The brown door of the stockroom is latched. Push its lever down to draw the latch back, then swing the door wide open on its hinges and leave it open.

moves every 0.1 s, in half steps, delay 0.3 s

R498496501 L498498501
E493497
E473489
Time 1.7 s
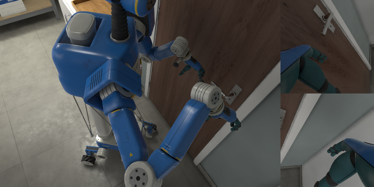C556 R580680338500600500598500482096t515488623i521606624m504606625e506665284 L578728436500600500402500518096t515512623i521394624m504394625e518737488

R498498504 E444477
E412464
E382452
E358443
E343437
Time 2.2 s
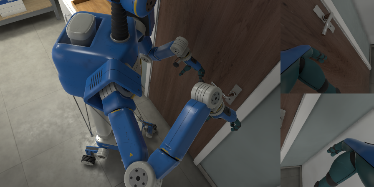C556 R580680338500600500598500482096t515488623i521606624m504606625e506665284 L578728436500600500402500518096t515512623i521394624m504394625e519737488

E336433
R497496501 E338434
E349438
E369447
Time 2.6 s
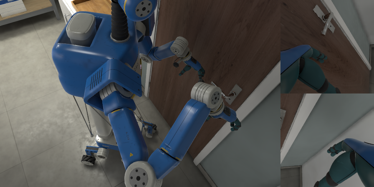C556 R580680338500600500598500482096t515488623i521606624m504606625e506665284 L578728436500600500402500518096t515512623i521394624m504394625e519737488

E396458
E429471
hold
hold
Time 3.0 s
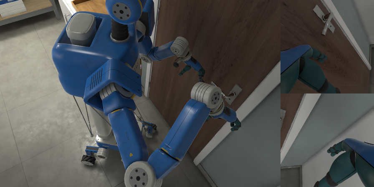C556 R580680338500600500598500482096t515488623i521606624m504606625e506665284 L578728436500600500402500518096t515512623i521394624m504394625e519737488

hold
hold
hold
hold
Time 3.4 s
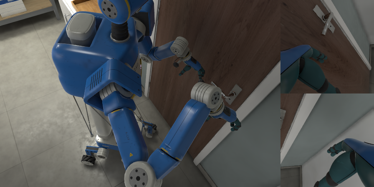C556 R580680338500600500598500482096t515488623i521606624m504606625e506665284 L578728436500600500402500518096t515512623i521394624m504394625e519737488

hold
B499499501
B496497506
B492494513
B487491521
B482488528
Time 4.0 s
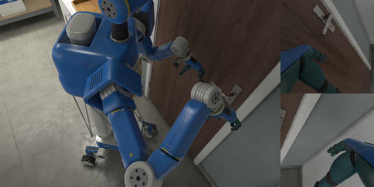C556 R581680339500600500598500483096t515488623i521606624m504606625e506665284 L578728437500600500401499517096t515512623i521394624m504394625e517737488

B477484535
B473480542
B469477549
L496496497 B465474556
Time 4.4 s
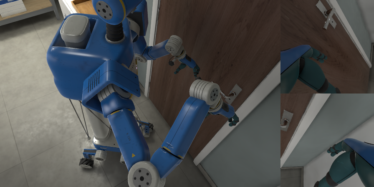C556 R579680343500600500599500489096t515488623i521606624m504606625e508665284 L570728441499600500401499511096t515512623i521394624m504394625e509737488

B462471561
B459469566
B456467571
B453464576
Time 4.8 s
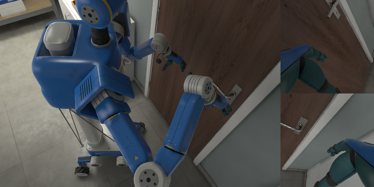C556 R573680354500600500600500506096t515488623i521606624m504606625e514665283 L548728449500600500400500494096t515512623i521394624m504394625e477737484

B451462579
B449460583
B449459584
B447458586
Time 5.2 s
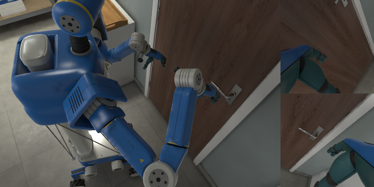C556 R565680365500600500597500525096t515488623i521606624m504606625e519665284 L522728453500600500403500475096t515512623i521394624m504394625e451737476

B447458587
B447458587
B446457588
B448459585
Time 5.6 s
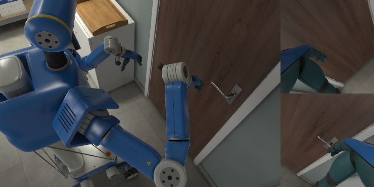C556 R550680377500600500586500550096t515488623i521606624m504606625e529665287 L484728450500600500414500450096t515512623i521394624m504394625e406737449

B449460584
B450460583
B451462579
B453464575
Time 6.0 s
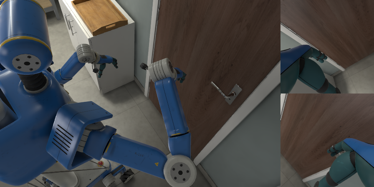C556 R535680383500600500573500568096t515488623i521606624m504606625e534665290 L455728440500600500427500432096t515512623i521394624m504394625e382737426

B456466571
B459468566
B463472560
B465474556
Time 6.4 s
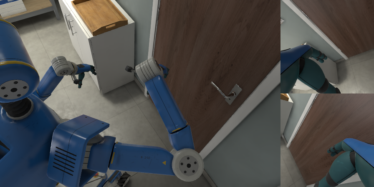C556 R518680386500600500553500585096t515488623i521606624m504606625e541665297 L426728421500600500447500415096t515512623i521394624m504394625e356737385

B470478549
B473481542
B478484536
B482487529
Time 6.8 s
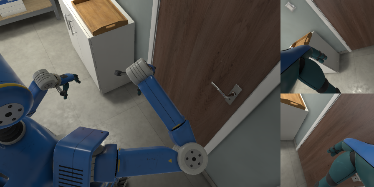C556 R508680386500600500540500591096t515488623i521606624m504606625e543665301 L412728407500600500460500408096t515512623i521394624m504394625e349737364

B487490521
B491494513
hold
hold
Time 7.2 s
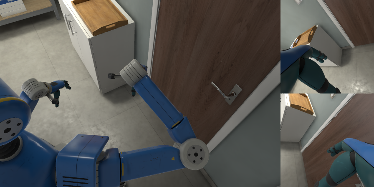C556 R501680385500600500531500595096t515488623i521606624m504606625e544665304 L404728396500600500469500405096t515512623i521394624m504394625e345737346

hold
hold
hold
hold
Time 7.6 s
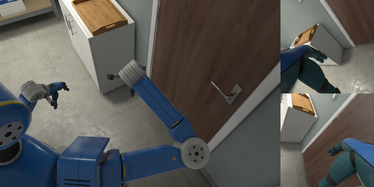C556 R500680385500600500530500596096t515488623i521606624m504606625e545665305 L403728395500600500470500404096t515512623i521394624m504394625e344737341

hold
Rt515509502i501506498m500502500
Rt545536498i502518491m500514497
Rt559566481i504527484m500523494
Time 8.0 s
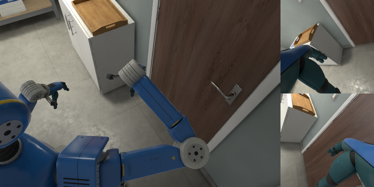C556 R500680385500600500530500595096t515488623i521606624m504606625e545665305 L402728395500600500470500404096t515512623i521394624m504394625e344737342

Rt542587461i504531477m500535485
Rt503583453i503520483m500530483
Rt480556467i502510490
Rt481526485m500510491
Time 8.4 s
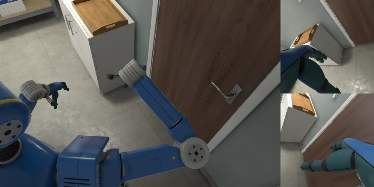C556 R500680385500600500530500595078t569532616i524626614m504624622e545665305 L402728395500600500470500404096t515512623i521394624m504394625e344737342

Rt490508496i500494504m501502498
Rt498500501i498473513m501484510
Rt502497503i497452510m501457515
Rt505494504i498451500m500445507
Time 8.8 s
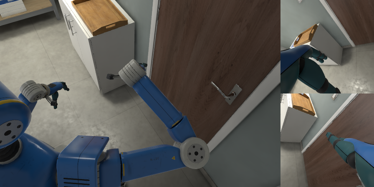C556 R500680385500600500530500595029t561601575i526641600m504650605e545665305 L403728395500600500470500404096t515512623i521394624m504394625e344737342

Rt504496502i499469494m500455497
Rt504497501
Rt502499500i500495497m500490496
Rt501499501m500495497
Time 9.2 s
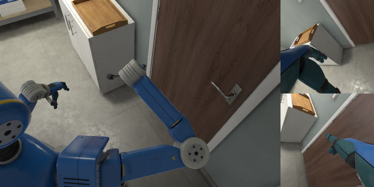C556 R500680385500600500530500595000t563597579i524585608m505595616e545665305 L402728395500600500470500404096t515512623i521394624m504394625e344737342

R499498498 L496500498
R517504502503506497500 L486508499497500500500
R539510507508512494500 L474518500494500502500
R560518510510518490500 L462532500491500502500
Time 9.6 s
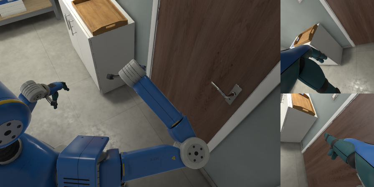C556 R500680385500600500530500595000t565596580i523581605m505585612e545665305 L402728395500600500470500404096t515512623i521394624m504394625e344737342

R571522511511520488500 L453542497490500503500
R583526512513522487500 L448546496487500503500
R590526512515524487500 L448544496488500505500
R595530512515526487500 L449546498488500505500
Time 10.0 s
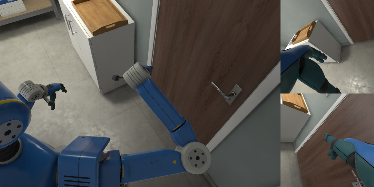C556 R509683387505600504538494592000t564596580i523581605m505584611e546665300 L397733395498600495470495405096t515512623i521394624m504394625e341737338

R597532514514528486500e500516474 L449548498488500505500
R597532514514528486500e499518483 L449546498487500503500
R596530517516528485500e498522488 L446548498487500503500
R598530515516528485500e498524491 L446546498487500503500
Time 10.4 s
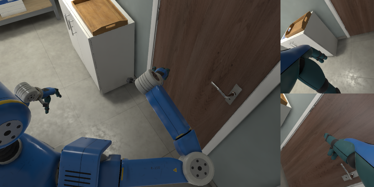C556 R531690391516598513554480582000t564596580i523581605m505584611e546666290 L386744394495599485471485406096t515512623i521394624m504394625e332736328

R595530515516526485500 L448546496488500505500
R597532514516526485500 L448548496488500505500
R595532515516526485500 L449546498488500505500
R590530515514526486500 L452542498488500505500
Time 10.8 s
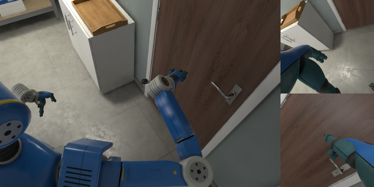C556 R549696394527595518565469569000t564596580i523581605m505584611e546669288 L377752393493597477471476407096t515512623i521394624m504394625e327735323

R582526515513524487500e495524522 L455540498488500505500
R572522516512520490500e503474526 L459538497490500503500
R561520515512518490500e508428529 L465532498491500502500
R559516509510516490500e506414536 L466528497494500502500
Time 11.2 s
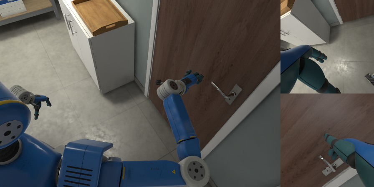C556 R571703398540589521573455551000t564596580i523581605m505584611e545676291 L366763392490594468472466410096t515512623i521394624m504394625e322733319

R558516507509516492500e501424543 L469524497494500502500
R565524514508514494500e494436556 L470524498494500502500e494496499
R576530520508514494500e489458569 L473524499494500502500e493500501
R575534529505510493500e486492568 L482514500496500501500
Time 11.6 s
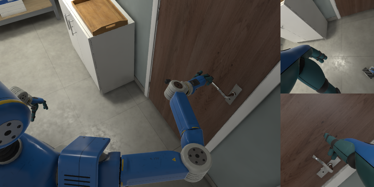C556 R584708401548585522575447539000t564596580i523581605m505584611e546661298 L359769392488592463472461412096t515512623i521394624m504394625e320731317

R569538534e485518564
R554536531e485528551
R540526524
R520514512
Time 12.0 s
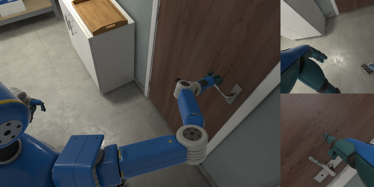C556 R598713405553582522576442531000t564596580i523581605m505584611e544656308 L355773392487591460473458414096t515512623i521394624m504394625e318731317

hold
R496500498
hold
hold
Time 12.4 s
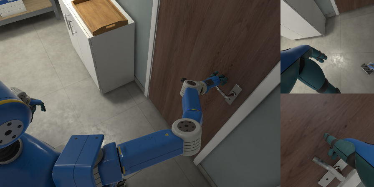C556 R606718410553582522576443531000t564596580i523581605m505584611e542661316 L355772392487591460473458414096t515512623i521394624m504394625e318731317

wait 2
R496494498
L497496497
R496494498
hold
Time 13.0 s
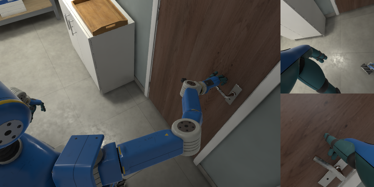C556 R606718410553582522575442532000t564596580i523581605m505584611e542661316 L355772392487591460473458414096t515512623i521394624m504394625e318731317

hold
R504514502
R509534505e490518529
R509552505501500502500e485516535
R505554503500500500500e484516534
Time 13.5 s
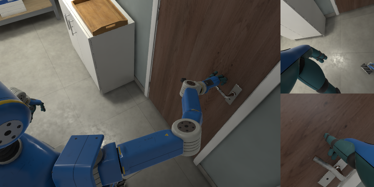C556 R605718410553582522575442532000t564596580i523581605m505584611e542661316 L355772391487591460473458414096t515512623i521394624m504394625e318731317

R502550499497502497500e484520534
R499540493492502494500e486520527
R500528490485500491500e488514523
R501526486481500490500
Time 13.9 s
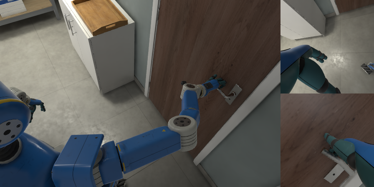C556 R607728411553582522576443531000t564596580i523581605m505584611e540664321 L355772392487591460473458414096t515512623i521394624m504394625e318731317

R503522485480500488500
R502522483480500488500
R503520482480500488500t500499500
R505520481480500488500
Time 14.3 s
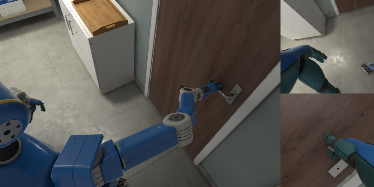C556 R608735409558580513572442537000t565596580i523581605m505584611e537668326 L355772392487591460473458414096t515512623i521394624m504394625e318731317

R506520479479500487500e487512519
R506518479480500488500e486506524
R508514481483500488500t499500501e487506521
R508512481484500490500t500500501e490508516
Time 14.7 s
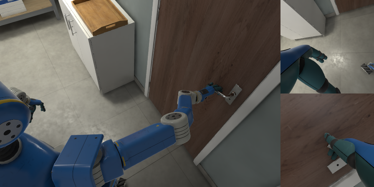C556 R609740405565576502567442545000t564596579i523581605m505584611e535670329 L355772391487591460473458414096t515512623i521394624m504394625e318731317

R508512481485500491500t499501500e492510512
R508512481488500492500t500501500e492510509
R505510481491502495500e494508508
R499508483493502495500
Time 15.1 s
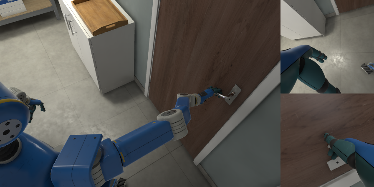C556 R611742402570571494563442552000t564595580i523581605m505585611e533671332 L355772392488591460473458414096t515512623i521394624m504394625e318731317

R486504480m500498500
R475504476500504500500t501499500
R464504475501508502500t500499500
R457504473504510502500m500497500
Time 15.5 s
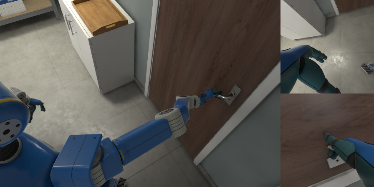C556 R611743400574566488560444557000t565596580i523581605m505586611e533671333 L355772392488591460473458414096t515512623i521394624m504394625e318731317

R447500476507510505500t499500500
R437496477511510507500m499496500
R421490482517510512500
R409482487524510514500
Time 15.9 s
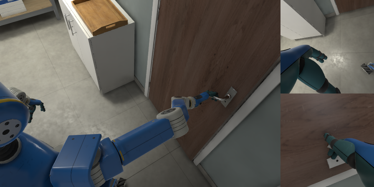C556 R603743396573567485563443554000t565595580i523581605m505585611e534666331 L355772392488591460473458414096t515512623i521394624m504394625e318731317

R398472493530510514500
R391470494533510515500
R392468495533510515500 L499498498
R398470496531510513500m500499500
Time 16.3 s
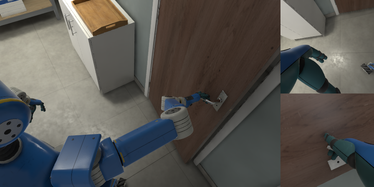C556 R589742394568573488569443545000t564596580i523581605m505583611e536661329 L355772392487591460473458414096t515512623i521394624m504394625e318731317

R408476495522510508500
R418482495515510506500m500501500
R428488494511508504500e485492525
R438488497510506502500m500502500e483488530
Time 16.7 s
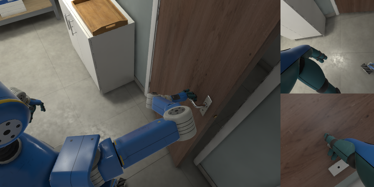C556 R565736394559580501577442526000t564596580i523581605m504582611e537657327 L355772392487591460473458414096t515512623i521394624m504394625e318731317

R448488496507506502500e480482532
R456488497507506502500e482482528
R469488500507504502500e487484519
R482482500507502502500
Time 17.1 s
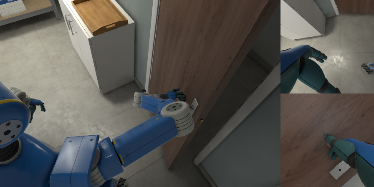C556 R552734393558582504580443518000t564596579i523581605m504583611e534654332 L355772392487591460473458414096t515512623i521394624m504394625e318731317

R496464501507502502500t500500501
R504438499507502502500
R498414494506498508500
R483398486504494515500
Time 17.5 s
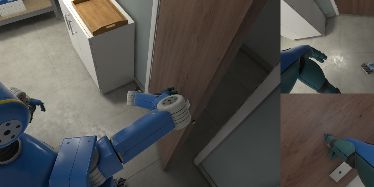C556 R546732393557582506581443514000t565595579i523581605m504584611e532652334 L355772392488591460473458414096t515512623i521394624m504394625e318732317

R467394475503490526500t500500499
R456400469504488533500
R452404467504488536500
R452402467505488537500
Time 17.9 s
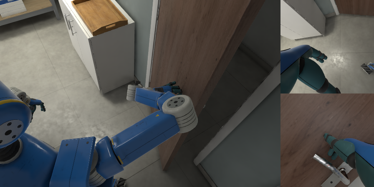C556 R545717393552584510584447513000t565595580i523581605m504584611e536642327 L355772392487591460473458414096t515512623i521394624m504394625e318732317

R453404468503486539500
R453406468504486536500
R457414470502488534500
R460424473503490532500
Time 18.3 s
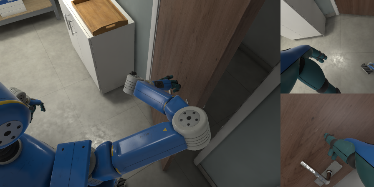C556 R535698387530594517593467519000t565595579i523581605m504584611e540631308 L355772392487591460473458414096t515512623i521394624m504394625e318732317

R467436478503490526500
R473446483504492520500
R484468490502496512500
hold
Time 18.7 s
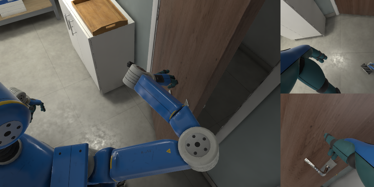C556 R525681381505598520596489527000t565595579i523581605m504584611e540627292 L355772391487591460473458414096t515512623i521394624m504394625e318732317

R499496498498500501500
hold
hold
R509484482501500507500
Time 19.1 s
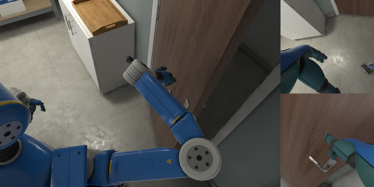C556 R521674379495597522595498530000t565595579i523581605m504584611e540626287 L355772391487591460473458414096t515512623i521394624m504394625e318732317

R518466465503500516500
R532448445506500526500
R538436430508500532500
R545426422508500538500
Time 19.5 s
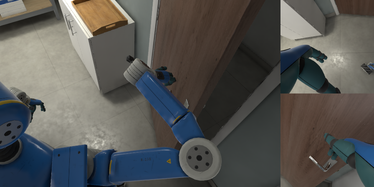C556 R522674378493597521595500531000t565595579i523581605m504584611e540626285 L355772392487591460473458414096t515512623i521394624m504394625e318732317

R546422421508498538500
R546424421506498539500
R545426422506498539500
R543426423507498541500
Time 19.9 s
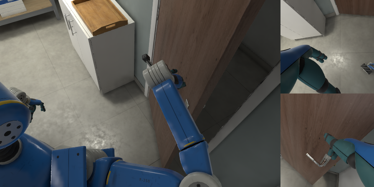C556 R528662366473593526593518531000t565595579i523581605m504584611e538631266 L355772391487591460473458414096t515512623i521394624m504394625e318732317

R544428425509500539500
R551436433510500538500
R557448446512502537500e501512494
R567464468516504536500
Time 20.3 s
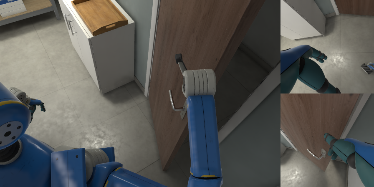C556 R537647351449580530584542534000t565595579i523581605m504584611e535637254 L355772392487591460473458414096t515512623i521394624m504394625e318732317

R574480489519506533500
R581500511521508529500
R585512528524512527500
R588522541526514525500
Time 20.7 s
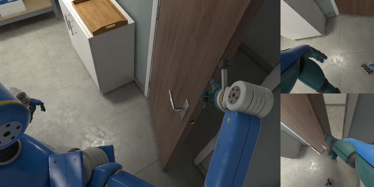C556 R550635340428558539570561538000t565595579i523581605m504584611e534639252 L355772392487591460473458414096t515512623i521394624m504394625e318731317

R587528553527516524500
R571526568524514519500
R550522583520512515500
R518512594513508510500
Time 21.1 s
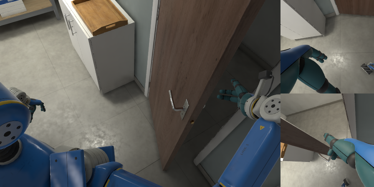C556 R566637346423539550561566544000t565595579i523581605m504584611e536638255 L355772391487591460473458414096t515512623i521394624m504394625e318731317

R491504593
R467498576
R454496551
R448494519500498497500
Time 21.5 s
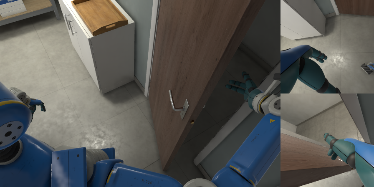C556 R577641361423522560557567548000t565595579i523581605m504584611e539634266 L356772391487591460473458414096t515512623i521394624m504394625e318731317

R446496498502496496500
R445496486502492496500
R438498484501486494500
R426498483501480492500
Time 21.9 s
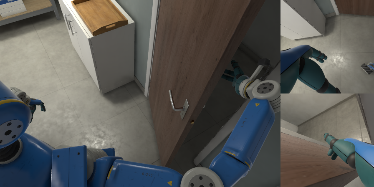C556 R570641373423522560557566549000t565595579i523581605m504584611e539632269 L355772392487591460473458414096t515512623i521394624m504394625e318731317

R418498482501478489500m500498500e497516477
R408498482501476489500
R400498482503474487500
R392500482503472487500
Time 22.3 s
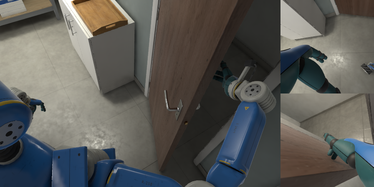C556 R559642370419524554555563554000t565595579i523581605m505585611e538634263 L356772391487591460473458414096t515512623i521394624m504394625e318731317

R385500486503470485500m500498501
R382500491503472485500
R380500495504472486500
R381500500504472486500e504504505
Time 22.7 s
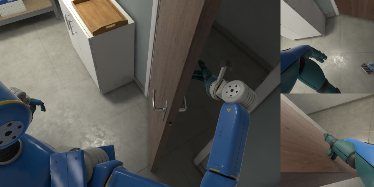C556 R540642366414531540550557564000t565595579i523581605m505585611e537638257 L355772392487591460473458414096t515512623i521394624m504394625e318731317

R383500503506472485500
R384500507506474485500m500501500
R382502511506474485500
R381500515506476485500m500501499
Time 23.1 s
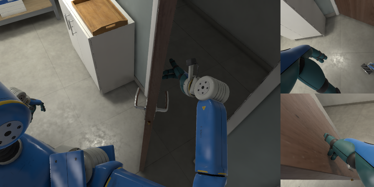C556 R516644365411540523542551575000t565595579i523581605m505583612e536638256 L355772392487591460473458414096t515512623i521394624m504394625e318731317

R380500521507476484500i499500500
R381500525507476484500
R381502528509476482500
R382502532509476482500t501499501
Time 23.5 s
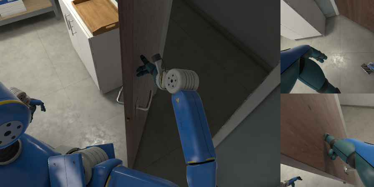C556 R490645367414550508532543585000t565596579i523581605m505584611e538633264 L355772392487591460473458414096t515512623i521394624m504394625e318731317

R383500537510478484500t501499502e491442590
R386500541509480485500t502499502e481436596
R389500544509484485500t501499501i501500500
R393500549509484485500
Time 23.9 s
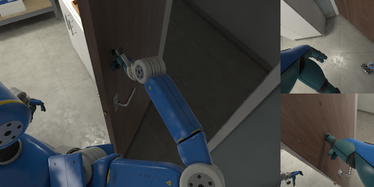C556 R470646372419559498524535591000t563597579i523581605m505584611e539625276 L355772392487591460473458414096t515512623i521394624m504394625e318731317

R394502553510486484500
R395502558510486484500t495503499e437442606
R399502560509488485500t500499500e426444599
R401500563509490485500t501499500
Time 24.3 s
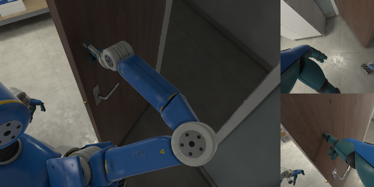C556 R449647381427567492515528595000t565595580i523581605m505584611e533613296 L355772392487591460473458414096t515512623i521394624m504394625e318731317

R402498567509492485500t502499500
R406500569509492485500t503498500
R411500571509492485500e407480582
R416500574509494485500e403488574
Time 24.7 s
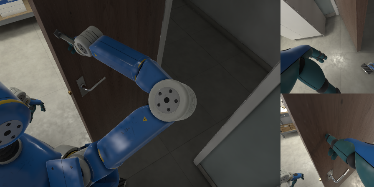C556 R426648395437577490508520598000t562597580i523581605m505584611e515600322 L355772392487591460473458414096t515512623i521394624m504394625e318731317

R420500576507496486500e402498570
R428500570508496488500t501500500e411508562
R438500566507498489500e416512556
R449498560505498491500t500501500
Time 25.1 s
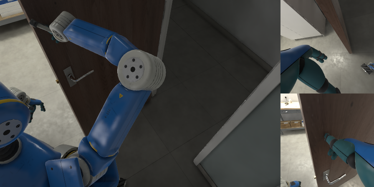C556 R411649408444583490505515599000t564596580i523581605m505584611e500598335 L355772392487591460473458414096t515512623i521394624m504394625e318731317

R458498553505500491500
R463496546505500493500t499500500
R466496541505500493500
R472498536503500495500
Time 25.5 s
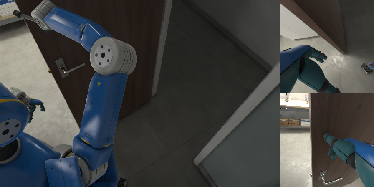C556 R396650424453588491504512599000t565596580i523581605m505584611e480601348 L355772392488591460473458414096t515512623i521394624m504394625e318731317

R477498532503500495500
R480498526503500495500
R485498520
R490496510
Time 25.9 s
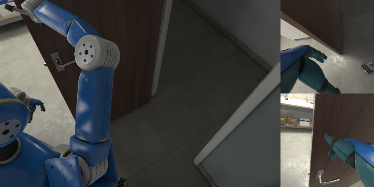C556 R390650432457590493504509599000t564596580i523581605m505584611e471604352 L355772392488591460473458414096t515512623i521394624m504394625e318731317

hold
hold
hold
hold
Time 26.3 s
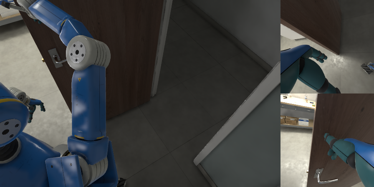C556 R386650437459591494504508600000t564595580i523581605m505584611e465608355 L355772392488591460473458414096t515512623i521394624m504394625e318731317

hold
R506498495
hold
R506496495
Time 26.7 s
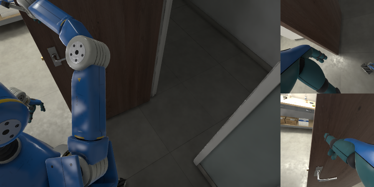C556 R386650437459591494504508600000t564595580i523581605m505584611e465607355 L355772392488591460473458414096t515512623i521394624m504394625e318731317

hold
hold
R504498492
R515502475
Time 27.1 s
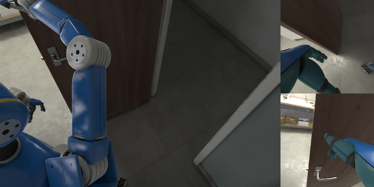C556 R387650437459591494504508600000t564595580i523581605m505584611e466607355 L355772392488591460473458414096t515512623i521394624m504394625e318731317

R529504453
R544506433e556460462
R551510420
R554512414
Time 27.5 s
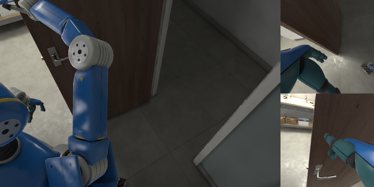C556 R388651434459591494504508600000t564595580i523581605m505584611e467606354 L355773392488591460473458414096t515512623i521394624m504394625e318731317

R551512417
R542510432
R532508448
R519504469
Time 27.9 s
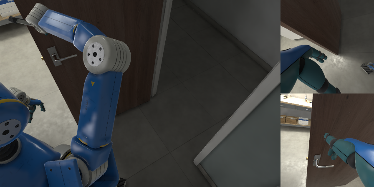C556 R398653419458591495504507600000t564595580i523581605m505584611e480598345 L355772392488591460473458414096t515512623i521394624m504394625e318731317

hold
hold
hold
hold
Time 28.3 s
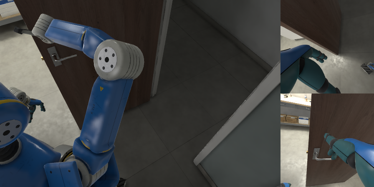C556 R404655410458591495504507600000t564595580i523581605m505584611e488594337 L355772392488591460473458414096t515512623i521394624m504394625e318731317

hold
hold
hold
hold
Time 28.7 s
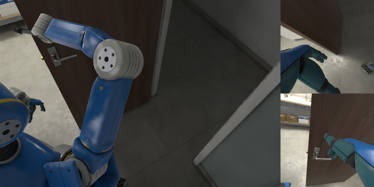C556 R403655410459591494504508600000t564595580i523581605m505584611e488594338 L355772392488591460473458414096t515512623i521394624m504394625e318731317

hold
hold
hold
hold
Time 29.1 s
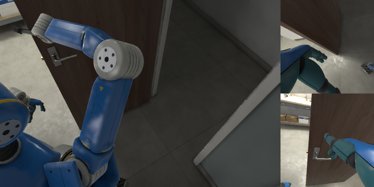C556 R403655410459591494504508600000t564595580i523581605m505584611e488594338 L355772392488591460473458414096t515512623i521394624m504394625e318731317

hold
hold
hold
hold
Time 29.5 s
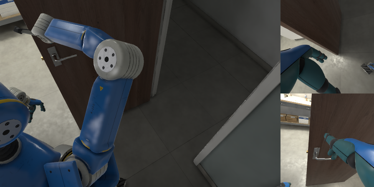C556 R403655410459591494504508600000t564595580i523581605m505584611e488594338 L355772392488591460473458414096t515512623i521394624m504394625e318731317

done
